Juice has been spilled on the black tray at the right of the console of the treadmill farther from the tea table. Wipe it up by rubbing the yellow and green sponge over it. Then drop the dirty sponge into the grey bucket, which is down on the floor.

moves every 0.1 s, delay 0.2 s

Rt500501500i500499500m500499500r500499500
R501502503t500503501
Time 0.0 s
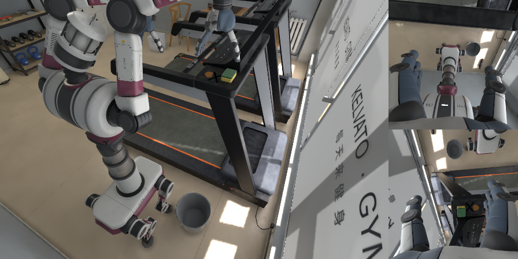C547 R522581418500600500411500545126t500425645i523574647m500574647r477574647e447550416 L440610498500600500589500455126t500576645i523426647m500426647r477426647e367555465

R503505507t500511504i500494502m500494502r500494502
R506511516t500503500i500499500m500499500r500499500
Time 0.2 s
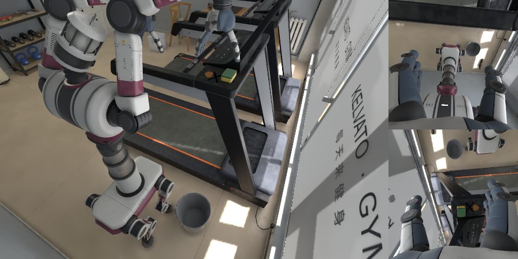C547 R522581418500600500411500545126t500425645i523573647m500573647r477573647e447550416 L440610498500600500589500455126t500576645i523426647m500426647r477426647e367555465

R510518526t500509503i500495502m500495502r500495502
R513524535t500498498i500499499m500499499r500499499e509510519
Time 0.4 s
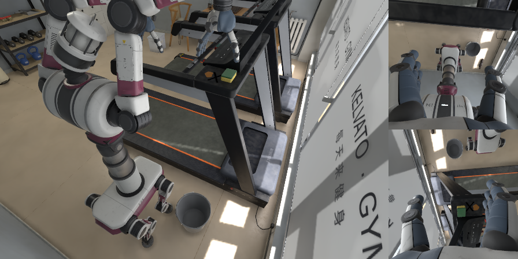C547 R523583421500600500411500545123t500430647i523571648m500571648r477571648e448550417 L440610498500600500589500455126t500576645i523426647m500426647r477426647e367555465

R515527540t500500498i500498499m500498499r500498499e511513522
R515528541i500499498m500499498r500499498e513514522
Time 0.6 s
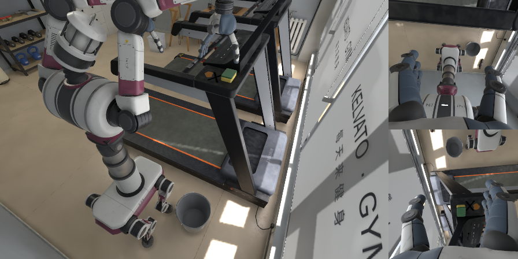C547 R526589429500600500411500545118t500433647i523568648m500568648r477568648e450553421 L440610498500600500589500455126t500576645i523426647m500426647r477426647e367554465

R515529541t500502498i500497499m500497499r500497499e514515520
R516528541501500499500i500496500m500496500r500496500e515516519
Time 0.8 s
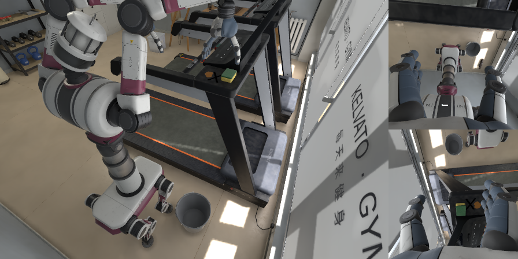C547 R528593436500600499411500545118t500432646i523568647m500568647r477568647e452554424 L440610498500600500589500455126t500576645i523426647m500426647r477426647e367554465

R516528541t500504500i500495500m500495500r500495500e516517519
R515528542t500503500i500495500m500495500r500495500e517518518
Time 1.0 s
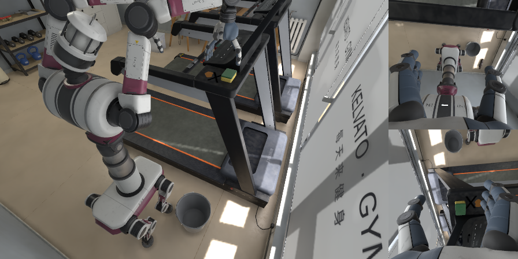C547 R532599445500600499411500545115t500433645i523566647m500566647r477566647e455558429 L440610498500600500589500455126t500576645i523426647m500426647r477426647e367554465

R515529542t500504500i500495500m500495500r500495500e519519517
R516529541t500509500i500495500m500495500r500495500e521521516
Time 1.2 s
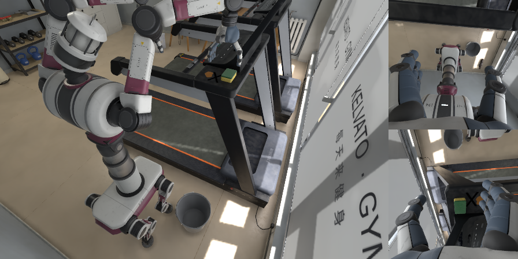C547 R536607456500600500411500545109t500435645i523562647m500562647r477562647e460564435 L440610498500600500589500455126t500576645i523426647m500426647r477426647e367555465

R516528541502500500500t500509500i500495500m500495500r500495500e522523515
R516528542t500508500i500495500m500495500r500495500
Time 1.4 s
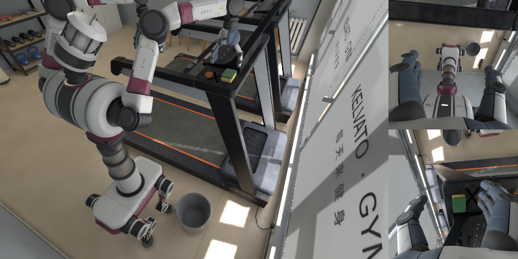C547 R538612463500600500411500546105t500437645i523560647m500560647r477560647e463566437 L440610498500600500589500455126t500576645i523426647m500426647r477426647e367555465

R516528542501500499500t500506500i500495500m500495500r500495500
R515527539t500503500i500495500m500495500r500495500
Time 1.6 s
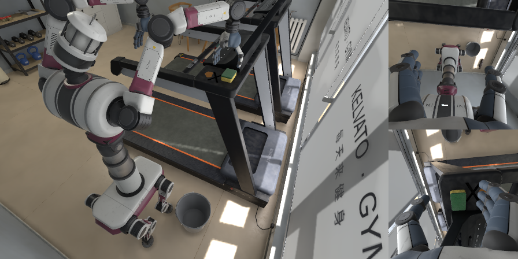C547 R542619474500600501411500546095t500444645i523556647m500556647r477556647e471574442 L440610498500600500589500455126t500576645i523426647m500426647r477426647e367555465

R513525536t500500499i500495500m500495500r500495500
R511519528t500501500i500497500m500497500r500497500
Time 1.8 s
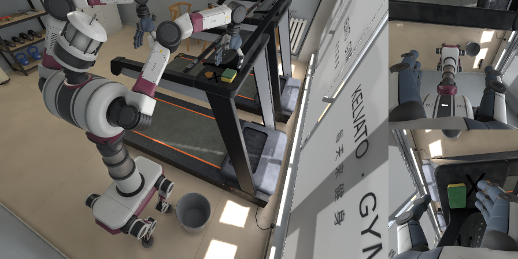C547 R545624481500600500411500546091t500446645i523554647m500554647r477554647e474577443 L440610498500600500589500455126t500576645i523426647m500426647r477426647e367555465

R508512518t500502500
R504505509t500503500i500497500m500497500r500497500
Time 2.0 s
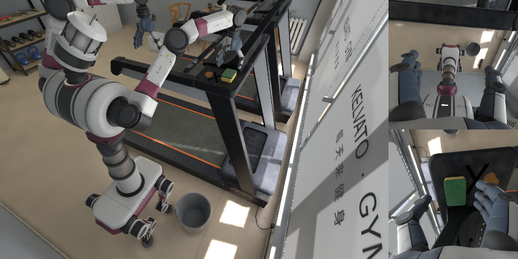C547 R547629488500600500411500546088t500446645i523551647m500551647r477551647e480584445 L440610498500600500589500455126t500576645i523426647m500426647r477426647e367555465

Rt500511500i500493500m500493500r500493500
R500500500501500500500t500503500i500498500m500498500r500498500
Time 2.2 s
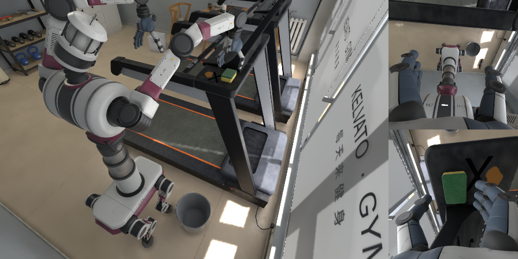C547 R549632492501600500411500546086t500447645i523550647m500550647r477550647e485588445 L440610498500600500589500455126t500576645i523426647m500426647r477426647e367555465

Rt500499500i500502500m500502500r500502500
Rt500497500i500503500m500503500r500503500
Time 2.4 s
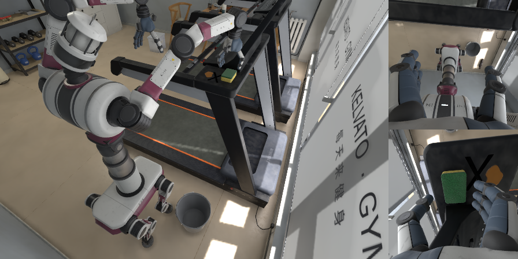C547 R549632492501600501411500546077t500452645i523546647m500546647r477546647e486589445 L440610498500600500589500455126t500576645i523426647m500426647r477426647e367555465

R500503500
R500508500t500501500i500499500m500499500r500499500
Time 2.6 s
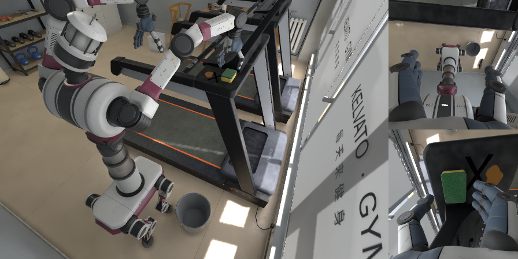C547 R549632492501600501411500546080t500450645i523548647m500548647r477548647e486589445 L440610498500600500589500455126t500576645i523426647m500426647r477426647e367555465

R500515501t500501500i500499500m500499500r500499500
R500520501t500502500
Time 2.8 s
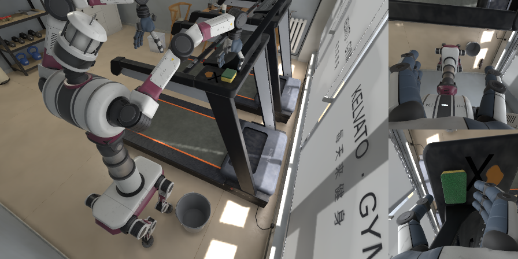C547 R549633492501600502411500546082t500449645i523549647m500549647r477549647e485589445 L440610498500600500589500455126t500576645i523426647m500426647r477426647e367555465

R500523501t500503500i500499500m500499500r500499500e492506509
R500524501t500507500i500497500m500497500r500497500
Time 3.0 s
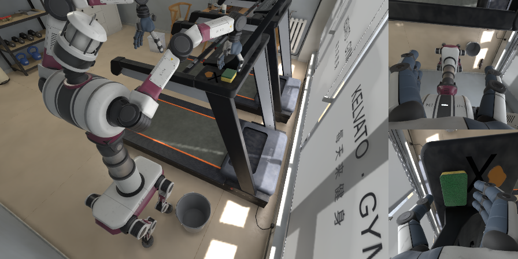C547 R549636492501600502411500546081t500450645i523548647m500548647r477548647e484589446 L440610498500600500589500455126t500576645i523426647m500426647r477426647e367555465

R500521501t500502500i500498500m500498500r500498500
R500516501t500508500i500495500m500495500r500495500
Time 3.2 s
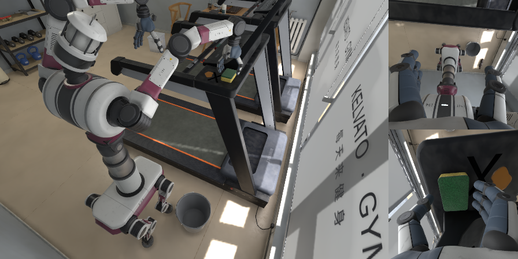C547 R549642492501600501411500546079t500451645i523548647m500548647r477548647e483590447 L440610498500600500589500455126t500576645i523426647m500426647r477426647e367555465

R500510500t500498500i500499500m500499500r500499500
Ri500501500m500501500r500501500
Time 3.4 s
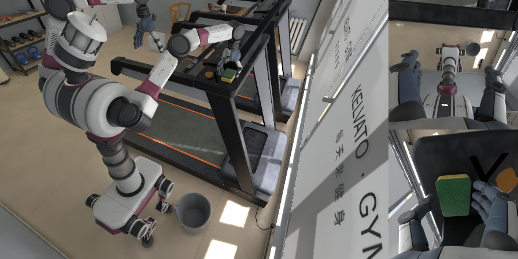C547 R549646493501600501411500546075t500454645i523546647m500546647r477546647e482591449 L440610498500600500589500455126t500576645i523426647m500426647r477426647e367555465

hold
Rt500500499i500499500m500499500r500499500
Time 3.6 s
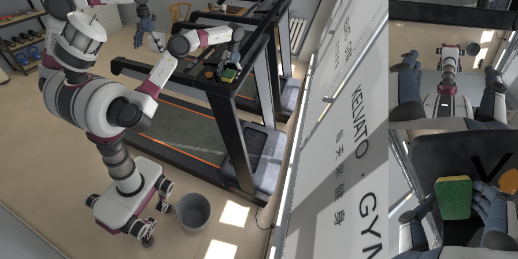C547 R549648492501600502411500546072t500455645i523545647m500545647r477545647e481592449 L440610498500600500589500455126t500576645i523426647m500426647r477426647e367555465

Rt500509500i500490500m500490500r500490500
Rt500504500i500498500m500498500r500498500
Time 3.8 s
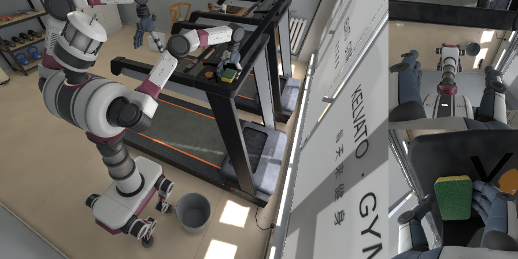C547 R549647492501600502411500546075t500453645i523546647m500546647r477546647e481592449 L440610498500600500589500455126t500576645i523426647m500426647r477426647e367555465

Rt500515499i500492500m500492500r500492500
Rt500505500
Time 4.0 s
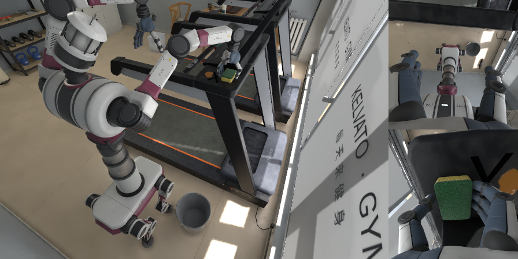C547 R549647492501600502411500546067t500457645i523541647m500541647r477541647e481592449 L440610498500600500589500455126t500576645i523426647m500426647r477426647e367555465

Rt500504500
Rt500507499
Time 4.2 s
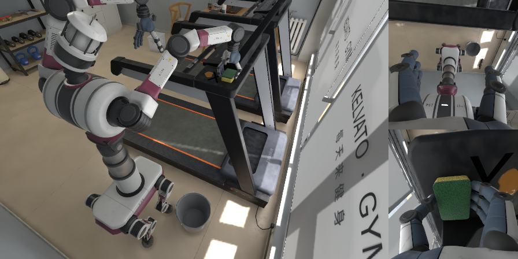C547 R549647492501600502411500546059t500462645i523539647m500539647r477539647e481592449 L440610498500600500589500455126t500576645i523426647m500426647r477426647e367555465

Rt500519496i500491499m500491499r500491499
Rt500528493i500487498m500486498r500486498
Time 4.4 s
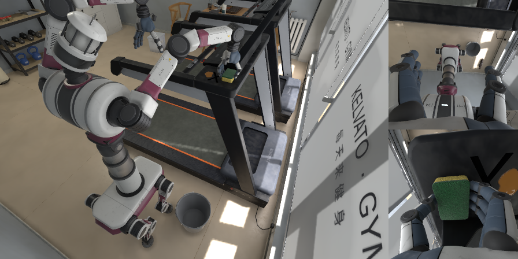C547 R549647492501600502411500546058t500461645i523537647m500537647r477538647e481592449 L440610498500600500589500455126t500576645i523426647m500426647r477426647e367555465

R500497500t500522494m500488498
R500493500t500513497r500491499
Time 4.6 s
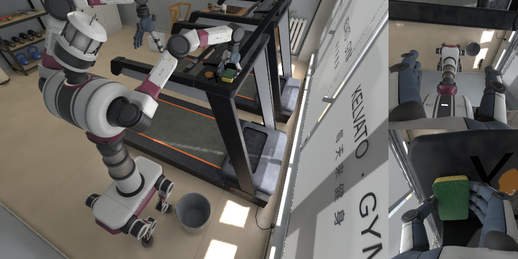C547 R549647492501600502411500546044t500471644i523533646m500533646r477534646e481592449 L440610498500600500589500455126t500576645i523426647m500426647r477426647e367555465

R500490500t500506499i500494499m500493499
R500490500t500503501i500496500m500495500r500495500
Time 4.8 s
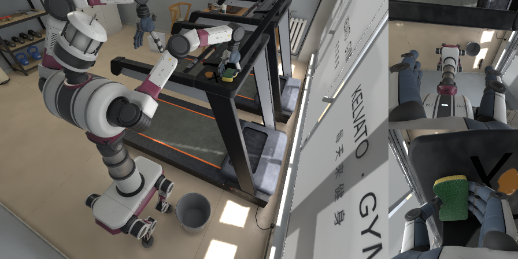C547 R549647493501600501411500546037t500476642i523530646m500530646r477531646e481592449 L440610498500600500589500455126t500576645i523426647m500426647r477426647e367555465

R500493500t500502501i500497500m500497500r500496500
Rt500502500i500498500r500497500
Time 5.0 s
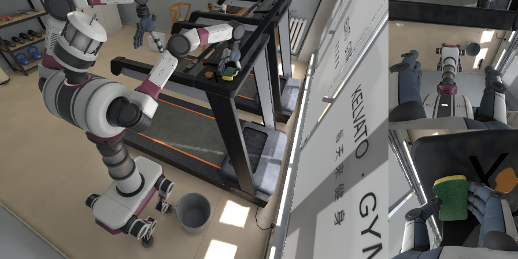C547 R549644493501600502411500546038t500474644i523529646m500529646r477530646e482591448 L440610498500600500589500455126t500576645i523426647m500426647r477426647e367555465

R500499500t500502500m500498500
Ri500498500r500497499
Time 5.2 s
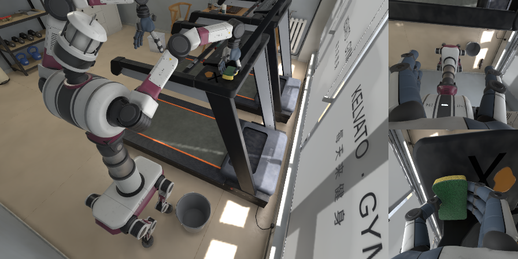C547 R549643493501600502411500546041t500472645i523530646m500530646r477530647e482591448 L440610498500600500589500455126t500576645i523426647m500426647r477426647e367555465

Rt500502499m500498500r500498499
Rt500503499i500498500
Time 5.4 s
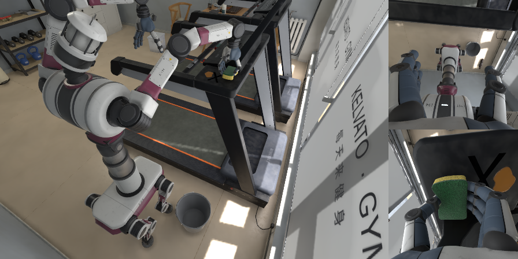C547 R549643493501600502411500546042t500470645i523530646m500530647r477531647e482591448 L440610498500600500589500455126t500576645i523426647m500426647r477426647e367555465

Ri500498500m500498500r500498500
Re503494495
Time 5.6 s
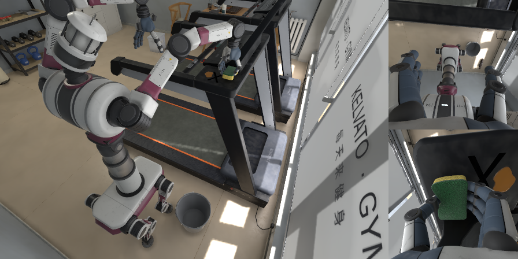C547 R549643493501600502411500546044t500469645i523530647m500531647r477531647e482591448 L440610498500600500589500455126t500576645i523426647m500426647r477426647e367555465

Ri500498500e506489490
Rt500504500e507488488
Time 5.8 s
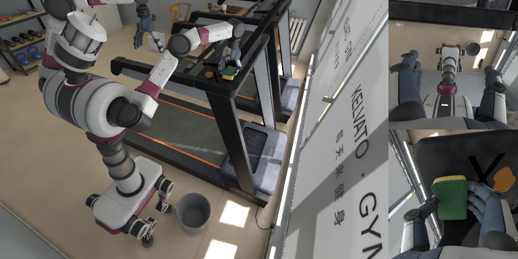C547 R549643493501600501411500546046t500468645i523531647m500531647r477532647e482591448 L440610498500600500589500455126t500576645i523426647m500426647r477426647e367555465

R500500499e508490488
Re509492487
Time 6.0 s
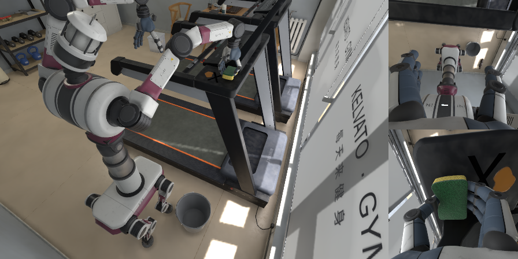C547 R549643493501600501411500546046t500468645i523531647m500531647r477532647e483589446 L440610498500600500589500455126t500576645i523426647m500426647r477426647e367554465

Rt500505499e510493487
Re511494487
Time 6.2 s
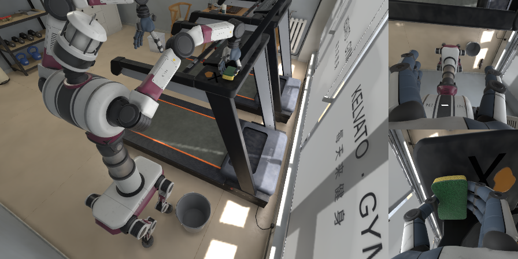C547 R549643492501600501411500546047t500467646i523531647m500531647r477532647e485586444 L440610498500600500589500455126t500576645i523426647m500426647r477426647e367554465

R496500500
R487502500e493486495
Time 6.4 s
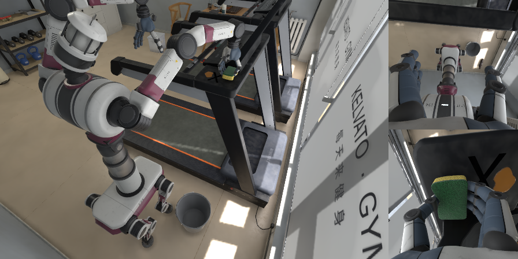C547 R549643492501600501411500546047t500467646i523531647m500531647r477532647e487585441 L440610498500600500589500455126t500576645i523426647m500426647r477426647e367555465

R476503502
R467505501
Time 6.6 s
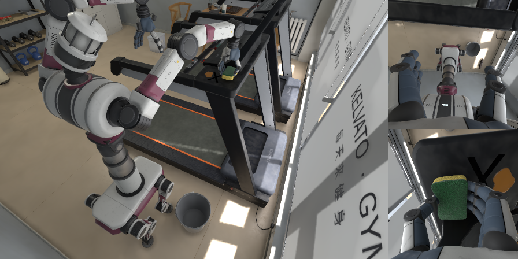C547 R548643492501600502411500546047t500467646i523531647m500531647r477532647e488583439 L440610498500600500589500455126t500576645i523426647m500426647r477426647e367555465

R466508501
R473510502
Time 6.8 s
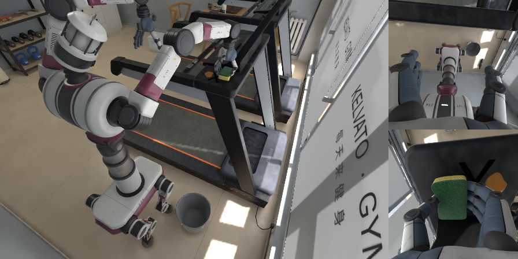C547 R542644493501600502411500546047t500467646i523531647m500531647r477532647e485579438 L440610498500600500589500455126t500576645i523426647m500426647r477426647e367555465

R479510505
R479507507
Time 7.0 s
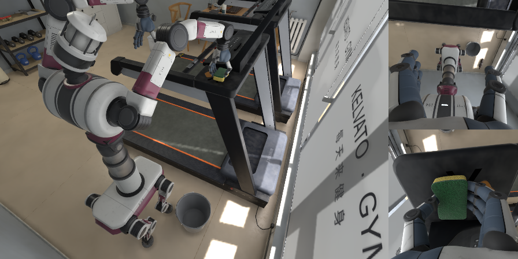C547 R534646493501600502411500546047t500467646i523531647m500531647r477532647e479574437 L440610498500600500589500455126t500576645i523426647m500426647r477426647e367555465

R476504508
R474502509
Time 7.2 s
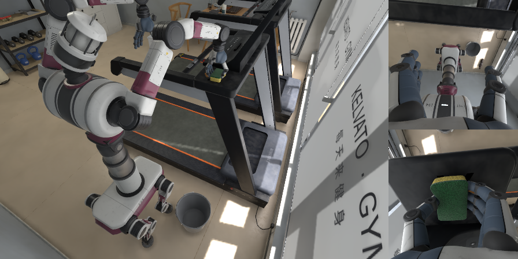C547 R530648494501600502411500546047t500467646i523531647m500531647r477532647e476573438 L440610498500600500589500455126t500576645i523426647m500426647r477426647e367555465

R474502510
R475502511e482498507
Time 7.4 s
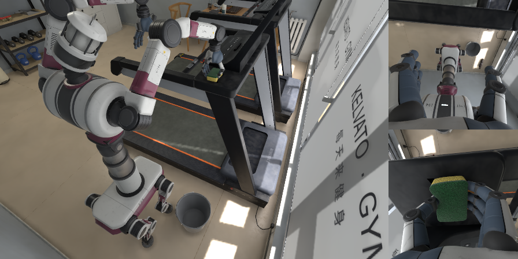C547 R525648496501600502411500546047t500467646i523531647m500531647r477532647e472571438 L440610498500600500589500455126t500576645i523426647m500426647r477426647e367555465

R481501515
R490501521
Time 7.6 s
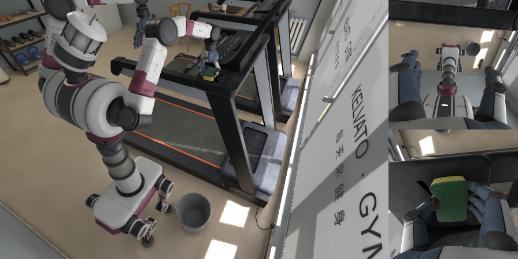C547 R518648498501600502411500546047t500467646i523531647m500531647r477531647e466570440 L440610498500600500589500455126t500576645i523426647m500426647r477426647e367555465

R503502521
R517502514
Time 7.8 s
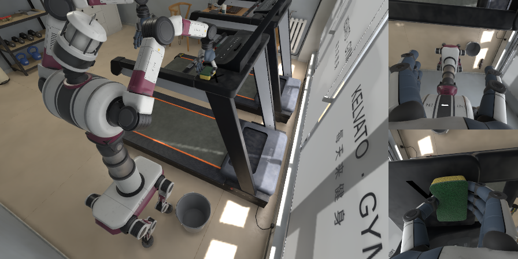C547 R516648501501600502411500546047t500467646i523531647m500531647r477531647e465570441 L440610498500600500589500455126t500576645i523426647m500426647r477426647e367554465

R521502501
R518502488
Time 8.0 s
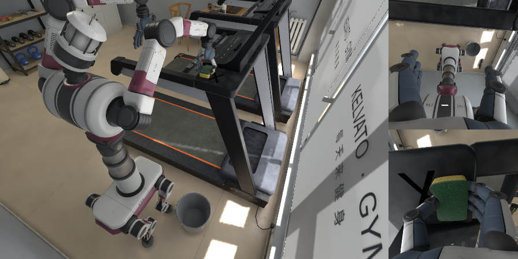C547 R517648505501600501411500546047t500467646i523531647m500531647r477531647e467574443 L440610498500600500589500455126t500576645i523426647m500426647r477426647e367554465

R507501481
R493501480
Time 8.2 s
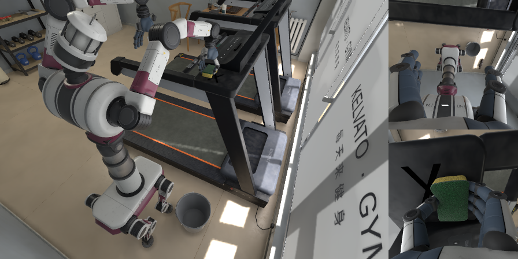C547 R521648505501600501411500546047t500467645i523531647m500531647r477532647e470576444 L440610498500600500589500455126t500576645i523426647m500426647r477426647e367554465

R484501490
R481501504
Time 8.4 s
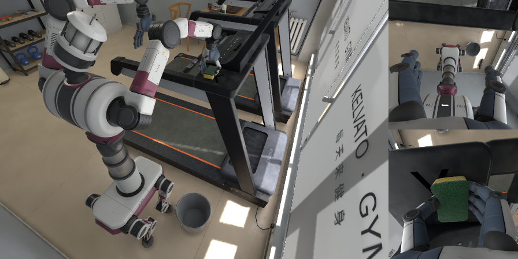C547 R522648501501600502411500546047t500467645i523531647m500531647r477532647e471574442 L440610498500600500589500455126t500576645i523426647m500426647r477426647e367554465

R487501515
R500502521
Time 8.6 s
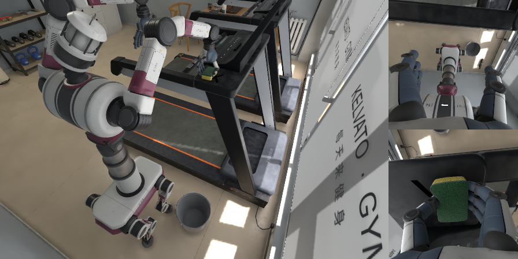C547 R518648499501600502411500546047t500467645i523531647m500531647r477532647e468570440 L440610497500600500589500455126t500576645i523426647m500426647r477426647e367554465

R512502517
R521502506
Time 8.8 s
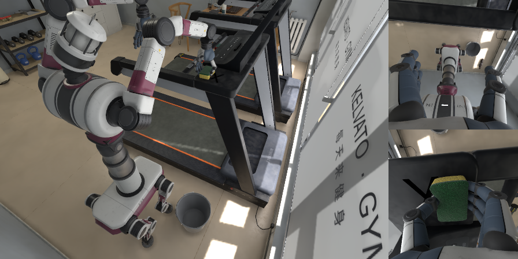C547 R516648504501600501411500546047t500467645i523531647m500531647r477532647e467573443 L440610498500600500589500455126t500576645i523426647m500426647r477426647e367554465

R520500494
R513499485e502495494
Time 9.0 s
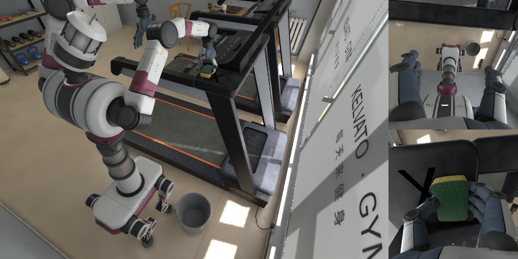C547 R519648506501600501411500546047t500467645i523531647m500531647r477532647e469575444 L440610498500600500589500455126t500576645i523426647m500426647r477426647e367554465

R505492481
R498482481
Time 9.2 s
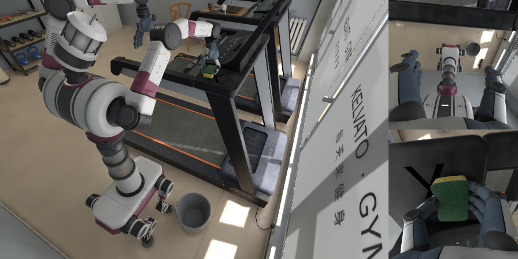C547 R522648504501600502411500546047t500467645i523531647m500531647r477532647e472576443 L440610498500600500589500455126t500576645i523426647m500426647r477426647e367554465

R492476479
R487478472
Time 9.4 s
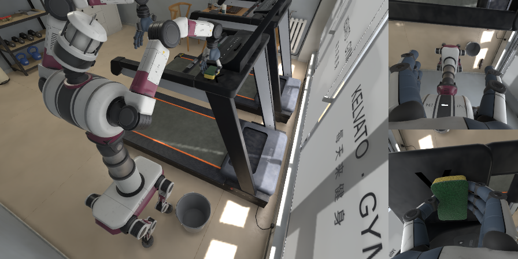C547 R523646499501600502411500546047t500467645i523531647m500531647r477532647e471573441 L440610498500600500589500455126t500576645i523426647m500426647r477426647e367555465

R481482465
R477484460e471471472
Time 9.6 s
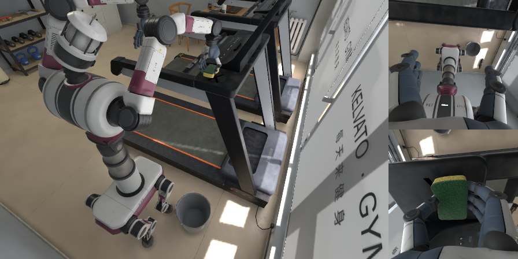C547 R521641494501600502411500546047t500467645i523531647m500531647r477532647e468568437 L440610498500600500589500455126t500576645i523426647m500426647r477426647e367555465

R479488463
R485492473
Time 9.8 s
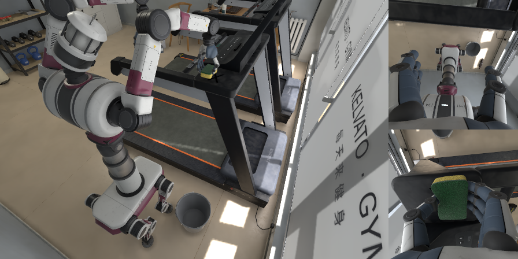C547 R516637486501600502411500546047t500467645i523531647m500531647r477532647e463562431 L440610498500600500589500455126t500576645i523426647m500426647r477426647e367555465

R492496485
R497499495
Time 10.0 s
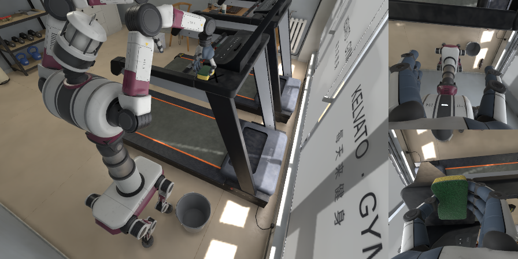C547 R512635479501600502411500546047t500467645i523531647m500531647r477532647e457556425 L440610498500600500589500455126t500576645i523426647m500426647r477426647e367555465

hold
hold
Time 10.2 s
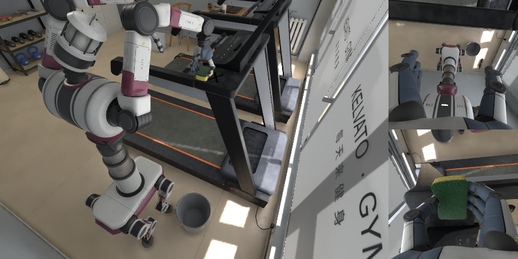C547 R511634476501600502411500546047t500467645i523531647m500531647r477532647e455554422 L440610498500600500589500455126t500576645i523426647m500426647r477426647e367555465

hold
R501501493
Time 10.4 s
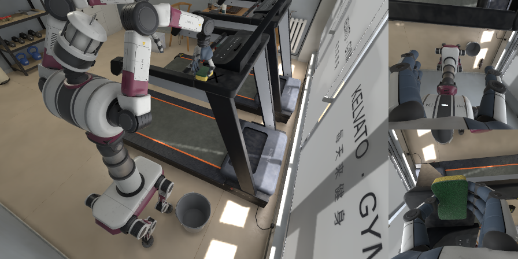C547 R511634476501600502411500546047t500467645i523531647m500531647r477532647e455554422 L440610498500600500589500455126t500576645i523426647m500426647r477426647e367555465

R503502485
R505506474
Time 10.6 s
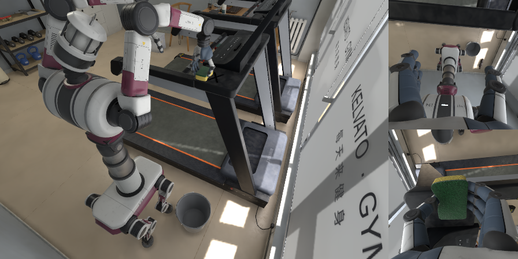C547 R511634475501600501411500546047t500467645i523531647m500531647r477532647e455554422 L440610498500600500589500455126t500576645i523426647m500426647r477426647e367555465

R507513464
R507521458e502492482
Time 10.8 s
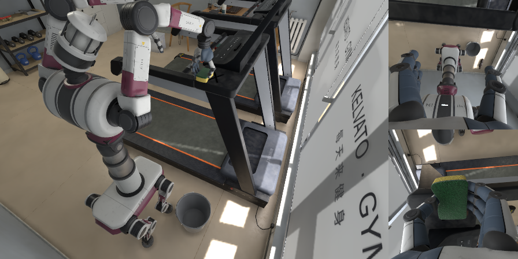C547 R512636470501600502411500546047t500467645i523531647m500531647r477532647e455552419 L440610498500600500589500455126t500576645i523426647m500426647r477426647e367555465

R505530458e504495485
R502537462e508498489
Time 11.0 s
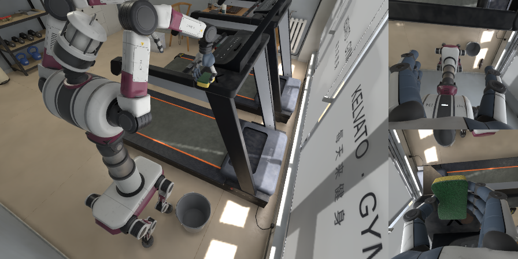C547 R513638463501600502411500546047t500467645i523531647m500531647r477532647e456551416 L440610498500600500589500455126t500576645i523426647m500426647r477426647e367555465

R500542468e512500494
R498546474e517503501
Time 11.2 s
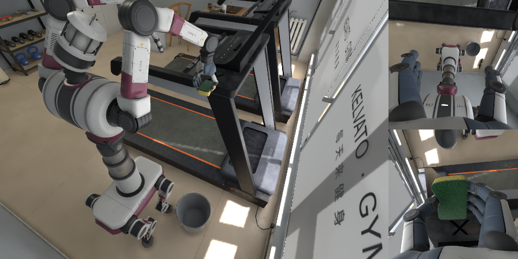C547 R514646454501600502411500546047t500467645i523531647m500531647r477532647e456550413 L440610498500600500589500455126t500576645i523426647m500426647r477426647e367555465

R497549478e521507505
R496551481
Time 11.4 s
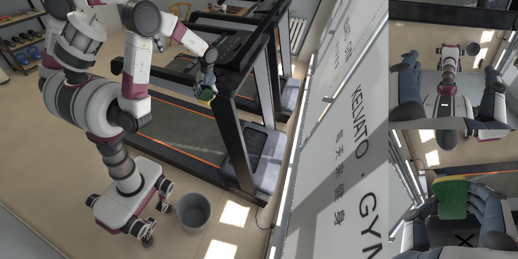C547 R514655448501600502411500546047t500467645i523531647m500531647r477532647e459550411 L440610498500600500589500455126t500576645i523426647m500426647r477426647e367555465

R495551482
R495551482
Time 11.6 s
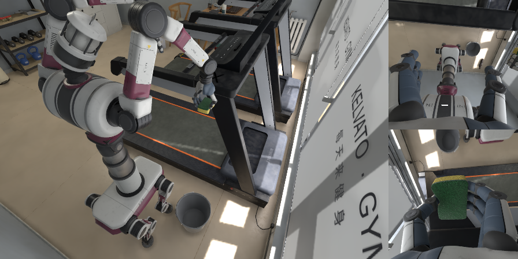C547 R513666443500600502411500546047t500467645i523531647m500531647r477532647e464551412 L440610498500600500589500455126t500576645i523426647m500426647r477426647e367554465

R495551482
R495551483
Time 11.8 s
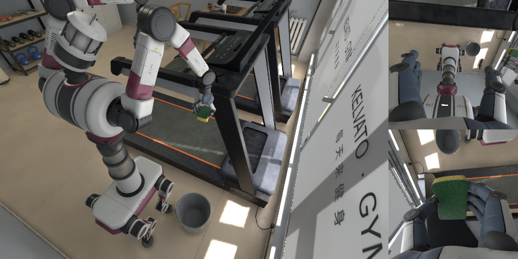C547 R512678439500600502411500546047t500467645i523531647m500531647r477532647e470554414 L440610498500600500589500455126t500576645i523426647m500426647r477426647e367554465

R495550483
R495550482499500500500
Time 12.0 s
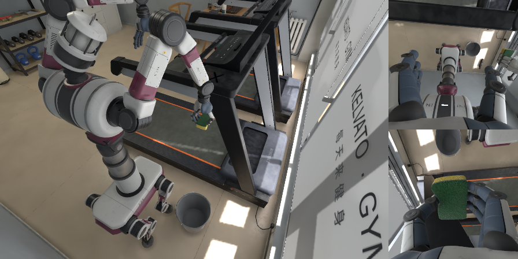C547 R511689436500600501411500546047t500467645i523531647m500531647r477532647e478558416 L440610498500600500589500455126t500576645i523426647m500426647r477426647e367554465

R495551482
R495551483
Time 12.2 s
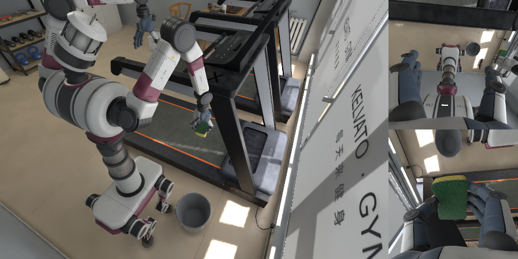C547 R510703431500600501411500546047t500467645i523531647m500531647r477532647e491568419 L440610498500600500589500455126t500576645i523426647m500426647r477426647e367554465

R495551483
R495551482
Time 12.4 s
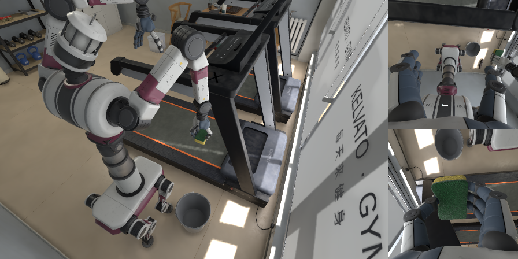C547 R509714427500600500411500546047t500467645i523531647m500531647r477532647e499577421 L440610498500600500589500455126t500576645i523426647m500426647r477426647e367554465

R495550482e533550496
R495550482
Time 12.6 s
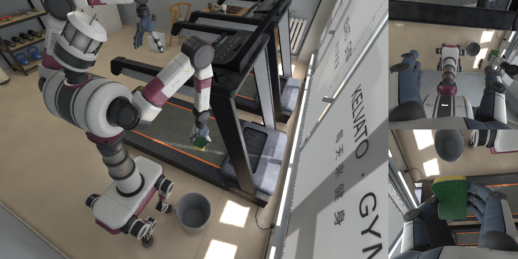C547 R508722424500600500411500546047t500467645i523531647m500531647r477532647e503582421 L440610498500600500589500455126t500576645i523426647m500426647r477426647e367554465

R496551482
R495551483
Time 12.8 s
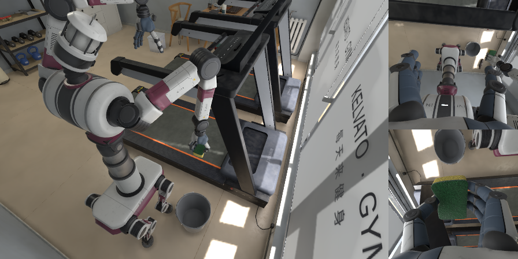C547 R507734420500600500411500546047t500467645i523531647m500531647r477532647e510593421 L440610498500600500589500455126t500576645i523426647m500426647r477426647e367555465

R495550483
R495550483
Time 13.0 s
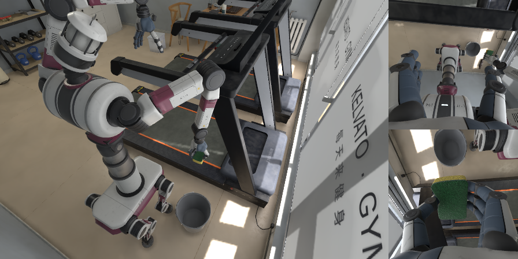C547 R506745416500600500411500546047t500467645i523531647m500531647r477532647e516605420 L440610498500600500589500455126t500576645i523426647m500426647r477426647e367555465

R495550482e510553486
R495550482e507552483
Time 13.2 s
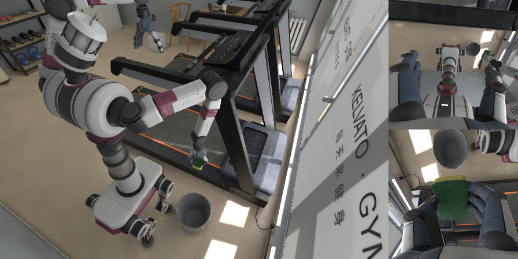C547 R505756413501600500411500546047t500467645i523531647m500531647r477532647e519617418 L440610498500600500589500455126t500576645i523426647m500426647r477426647e367555465

R495551482e502553484
R495551482e498552484
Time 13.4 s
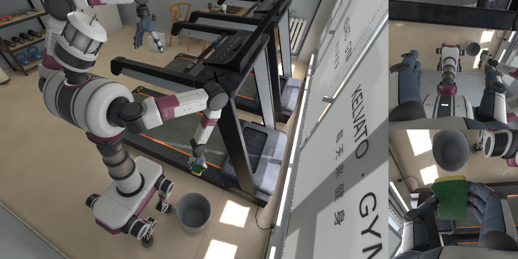C547 R504767409500600500411500546047t500467645i523531647m500531647r477532647e521629416 L440610498500600500589500455126t500576645i523426647m500426647r477426647e367555465

R495550483e495550483
R495550482e491549483
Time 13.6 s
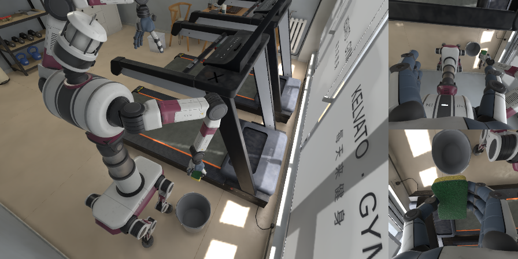C547 R503778405501600500411500546047t500467645i523531647m500531647r477532647e522640413 L440610498500600500589500455126t500576645i523426647m500426647r477426647e367555465

R495550482500500501500e488548482
R495550482e484548481
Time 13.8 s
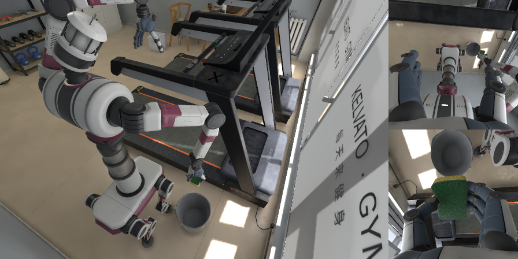C547 R502790401501600500411500546047t500467645i523531647m500531647r477532647e521652410 L440610498500600500589500455126t500576645i523426647m500426647r477426647e367555465

R495551482e480548480
R495551483e476547478
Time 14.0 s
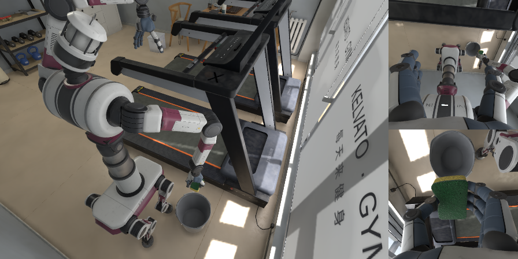C547 R501801397500600500411500546047t500467645i523531647m500531647r477532647e518662406 L440610498500600500589500455126t500576645i523426647m500426647r477426647e367554465

R494550483e472546476
R495546484e470543475
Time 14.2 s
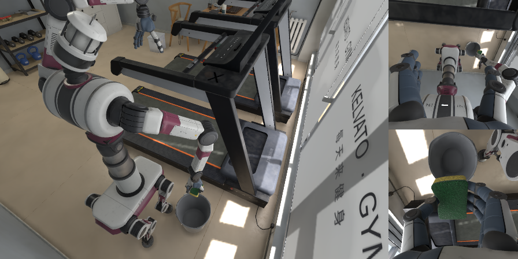C547 R500812394500600500411500546047t500467645i523531647m500531647r477532647e514673402 L440610498500600500589500455126t500576645i523426647m500426647r477426647e367554465

R496541485e468538475
R498529489e473528479
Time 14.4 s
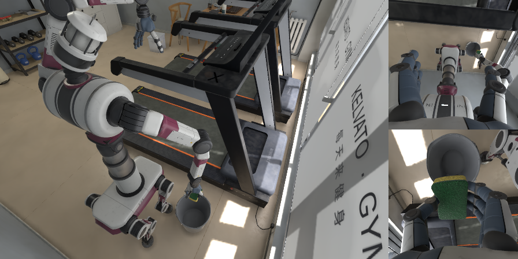C547 R498825389499600500411499546047t500467645i523531647m500531647r477532647e504688394 L440610498500600500589500455126t500576645i523426647m500426647r477426647e367555465

R499518493e481517486
R500508497e490508493
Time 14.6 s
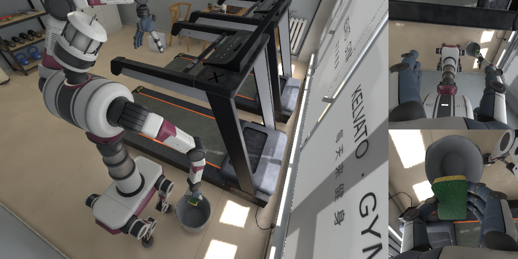C547 R498832387499600500411499546047t500467645i523531647m500531647r477532647e498694389 L440610498500600500589500455126t500576645i523426647m500426647r477426647e367555465

Re497502498
R500500500
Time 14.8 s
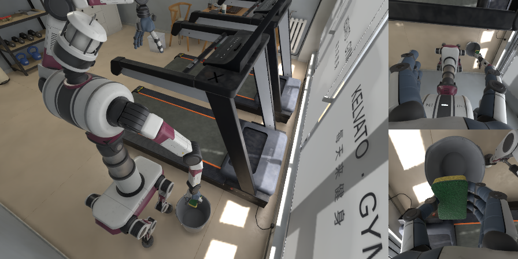C547 R498834386499600500411499546047t500467645i523531647m500531647r477532647e496696388 L440610498500600500589500455126t500576645i523426647m500426647r477426647e367555465

hold
hold
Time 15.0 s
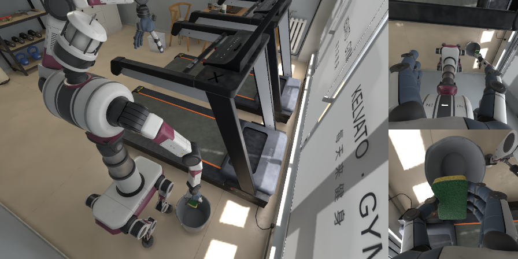C547 R498834386500600500411500546047t500467645i523531647m500531647r477532647e495696388 L440610498500600500589500455126t500576645i523426647m500426647r477426647e367554465

hold
R500503500e501503502 L500503500e500504500
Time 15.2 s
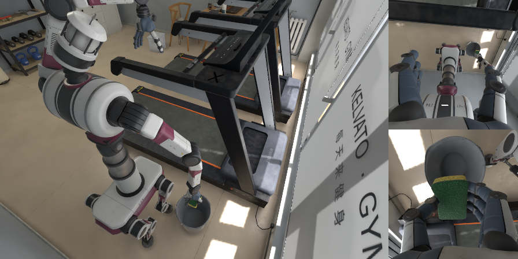C547 R498834386500600500411500546047t500467645i523531647m500531647r477532647e495697387 L440610498500600500589500455126t500576645i523426647m500426647r477426647e367554465

R500510500e501510504 L500510500e500511501
R499518499499500500500e501518505 L500519501e500518502
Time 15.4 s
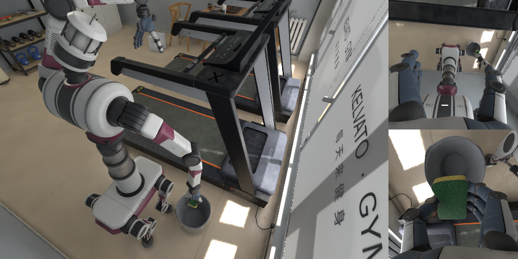C547 R498834386500600500411500546047t500467645i523531647m500531647r477532647e495697387 L440610498500600500589500455126t500576645i523426647m500426647r477426647e367554465

R500524499e498524503 L501525502e500521502
R500527499e495527501 L501528501e501521503
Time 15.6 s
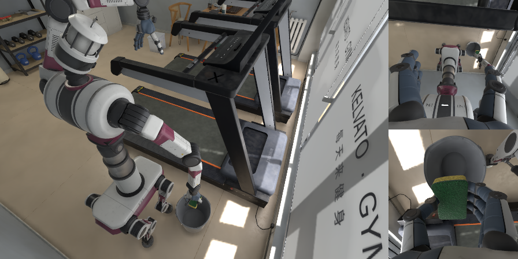C547 R498837385500600500411500546047t500467645i523531647m500531647r477532647e495699388 L440613498500600500589500455126t500576645i523426647m500426647r477426647e367556466

R499525499e496526502 L500526500499500500500e501521503
R499521499e501522505 L500522500e500520503
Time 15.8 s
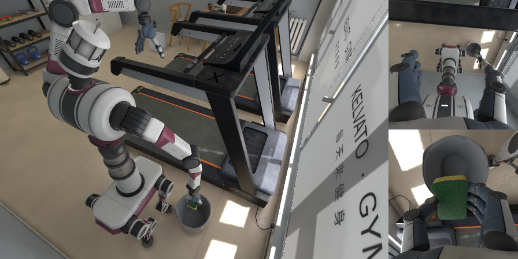C547 R498845385500600499411500546047t500467645i523531647m500531647r477532647e494707389 L440621498500600500589500455126t500576645i523426647m500426647r477426647e367563466

R500520499e503520507 L500520501e500519503
R500521499e502521509 L500521501e500519503
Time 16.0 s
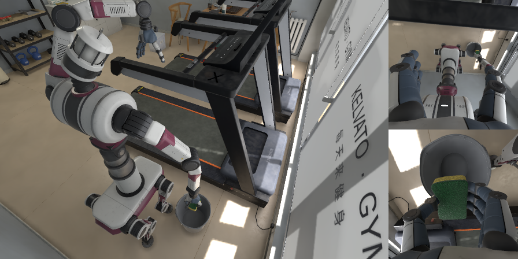C547 R497849385500600499411500546047t500467645i523531647m500531647r477532647e494712390 L440626498500600499589500455126t500576645i523426647m500426647r477426647e367568467

R500521500e502522513 L500520500e500519504
R501518502e504520520 L500517499e498518504
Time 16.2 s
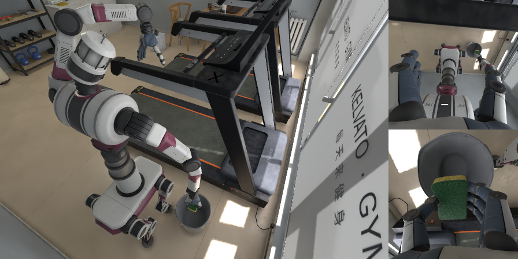C547 R497853385500600499411500546047t500467645i523531647m500531647r477532647e494714390 L440629498500600499589500455126t500576645i523426647m500426647r477426647e367570467

R502512503e506516528 L499511499e495517510
R502504503e503508523 L499502498501500500500e494510510
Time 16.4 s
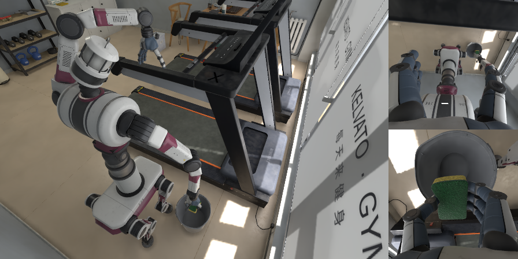C547 R497857385500600499411500546047t500467645i523531647m500531647r477532647e495719393 L440633498500600499589500455126t500576645i523426647m500426647r477426647e367574468

R502500503e499502511 L499498499
hold
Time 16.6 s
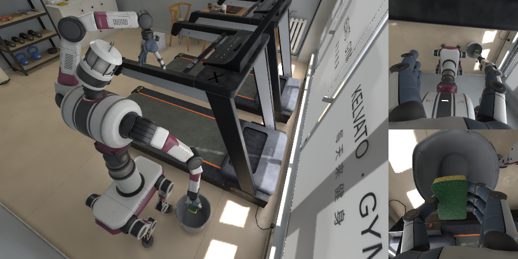C547 R498859386500600499411500546047t500467645i523531647m500531647r477532647e496723401 L440635498500600500589500455126t500576645i523426647m500426647r477426647e365578471

R499501499500500500500
hold
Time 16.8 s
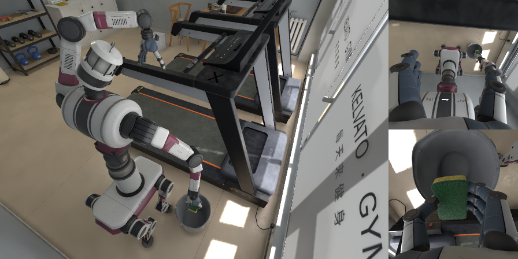C547 R498859386500600500411500546047t500467645i523531647m500531647r477532647e496723402 L440634498500600500589500455126t500576645i523426647m500426647r477426647e365578471

Rt500504499i500498499m500498499
Rt500499500i500503500m500503500r500502500
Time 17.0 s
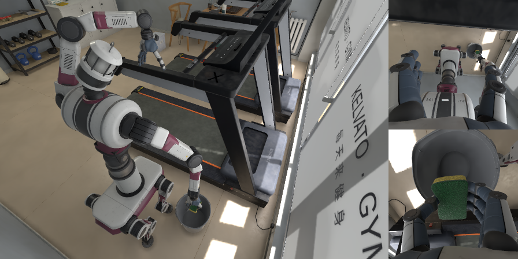C547 R498859386500600500411500546047t500467645i523531647m500531647r477532647e496723401 L440635498500600500589500455126t500576645i523426647m500426647r477426647e365578471

Rt500491500i500510500m500510500r500510500
Rt500486500i500514500m500514500r500513500
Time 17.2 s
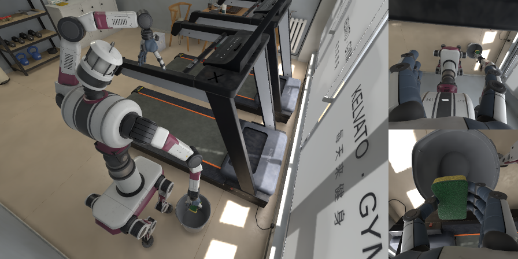C547 R498859386500600500411500546048t500467645i523531647m500532647r477532647e496723401 L440635498500600500589500455126t500576645i523426647m500426647r477426647e365578471

Rt500487499i500512499m500512499r500512499
Rm500507499r500507499
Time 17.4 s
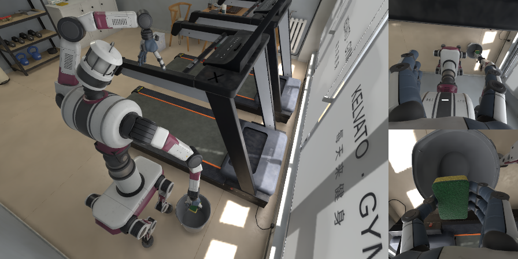C547 R498859386500600500411500546059t500462646i523538647m500538647r477538647e496723401 L440635498500600500589500455126t500576645i523426647m500426647r477426647e365578471

Rt500496500i500503500
Rt500499500
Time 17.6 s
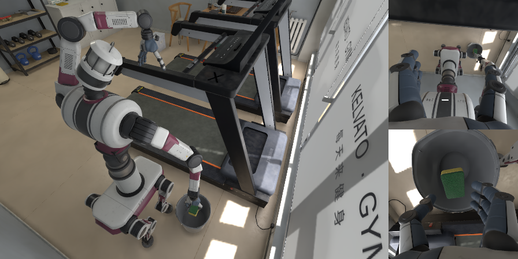C547 R498859386500600500411500546074t500454645i523545647m500545647r477545647e496723401 L440635498500600500589500455126t500576645i523426647m500426647r477426647e365578471

R500499500t500499500i500501500m500501500r500501500
R499494500
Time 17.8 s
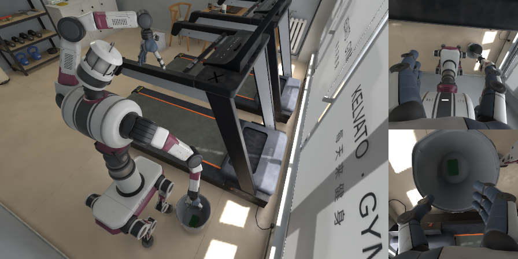C547 R498859386500600500411500546078t500452645i523547647m500547646r477547646e496723401 L440635498500600500589500455126t500576645i523426647m500426647r477426647e365578471

R500487500t500495500i500504500m500504500r500504500
R500476501i500504500
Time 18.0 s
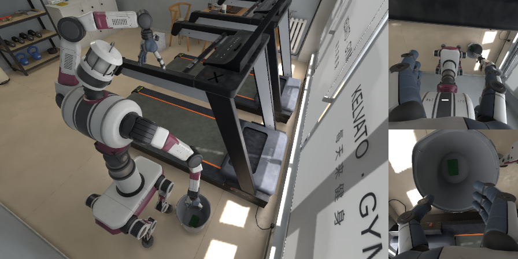C547 R498859386500600500411500546078t500452645i523547647m500547646r477547646e496723401 L440635498500600500589500455126t500576645i523426647m500426647r477426647e365578471

R500466500i500504500m500504500r500504500
R501462499t500495500i500505500m500505500r500505500
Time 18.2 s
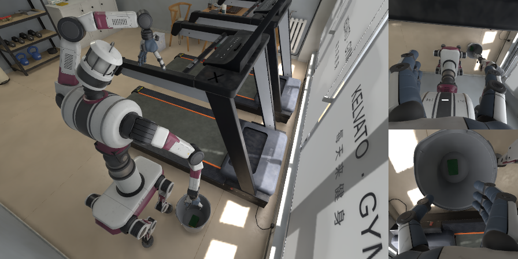C547 R498855386500600500411500546082t500450645i523549647m500549646r477549646e498721404 L440635498500600500589500455126t500576645i523426647m500426647r477426647e365578471

R501464499r500503500
R500473500t500495500i500504500m500504500r500504500
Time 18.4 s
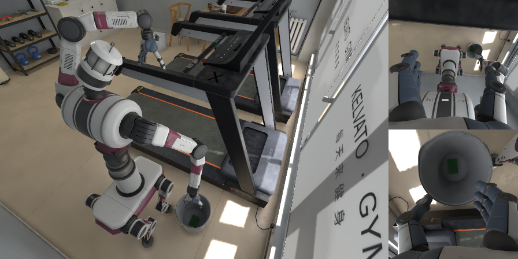C547 R498847386500600500411500546086t500447645i523551647m500551646r477551646e502715410 L440635498500600500589500455126t500576645i523426647m500426647r477426647e365578471

R500483500t500497500e510487504
hold
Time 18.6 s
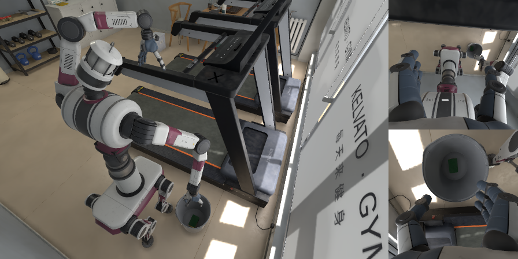C547 R498839386500600500411500546092t500444645i523554647m500554646r477554647e507707416 L440635498500600500589500455126t500576645i523426647m500426647r477426647e365578471

R499498500
hold
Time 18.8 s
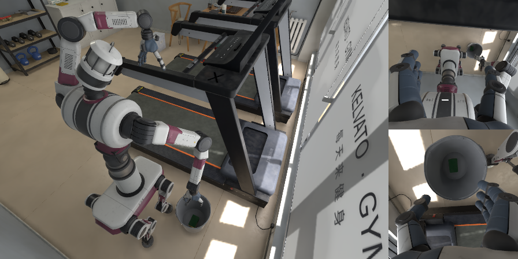C547 R498837386500600500411500546094t500443645i523555647m500555647r477555647e508706416 L440635498500600500589500455126t500576645i523426647m500426647r477426647e365578471

R500500500
hold
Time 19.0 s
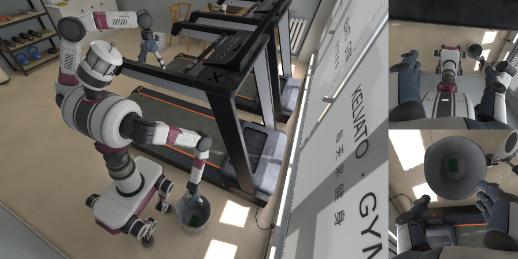C547 R498837386500600500411500546095t500443645i523555647m500555647r477556647e509705416 L440635498500600500589500455126t500576645i523426647m500426647r477426647e365578471

hold
hold
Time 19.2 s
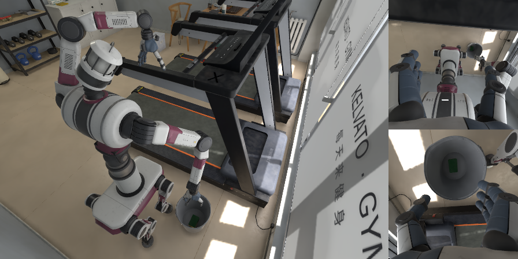C547 R498837386500600500411500546095t500443645i523555647m500555647r477556647e509706416 L440635498500600500589500455126t500576645i523426647m500426647r477426647e365578471

hold
hold
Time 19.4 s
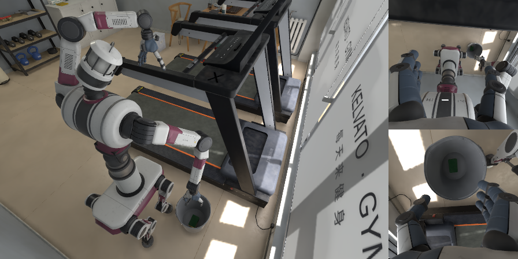C547 R498837386500600500411500546095t500443645i523555647m500555647r477556647e509706416 L440635498500600500589500455126t500576645i523426647m500426647r477426647e365578471

hold
hold
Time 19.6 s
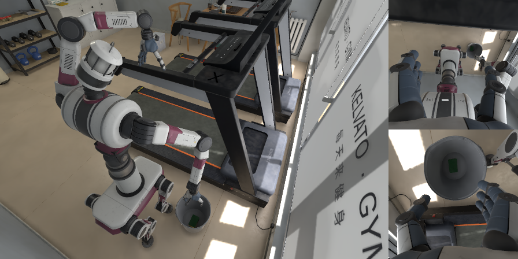C547 R498837386500600500411500546095t500443645i523555647m500555647r477556647e509706416 L440635498500600500589500455126t500576645i523426647m500426647r477426647e365578471

hold
hold
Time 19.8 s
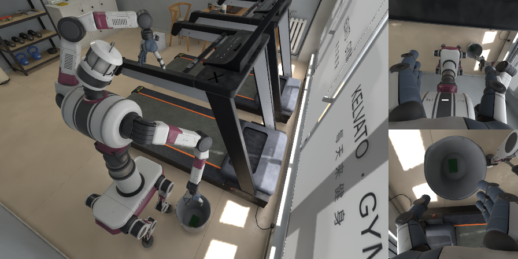C547 R498837386500600500411500546095t500443645i523555647m500555647r477556647e509706416 L440635498500600500589500455126t500576645i523426647m500426647r477426647e365578471

hold
hold
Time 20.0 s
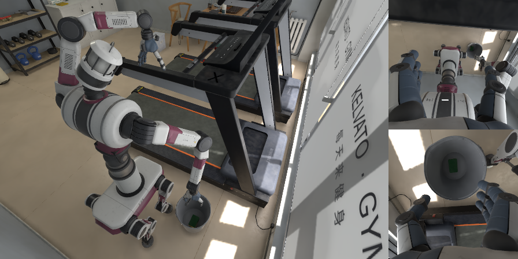C547 R498837386500600500411500546095t500443645i523555647m500555647r477556647e509706416 L440635498500600500589500455126t500576645i523426647m500426647r477426647e365578471

hold
hold
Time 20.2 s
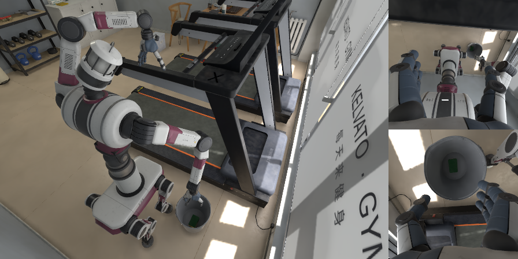C547 R498837386500600500411500546095t500443645i523555647m500555647r477556647e509706416 L440635498500600500589500455126t500576645i523426647m500426647r477426647e365578471

done
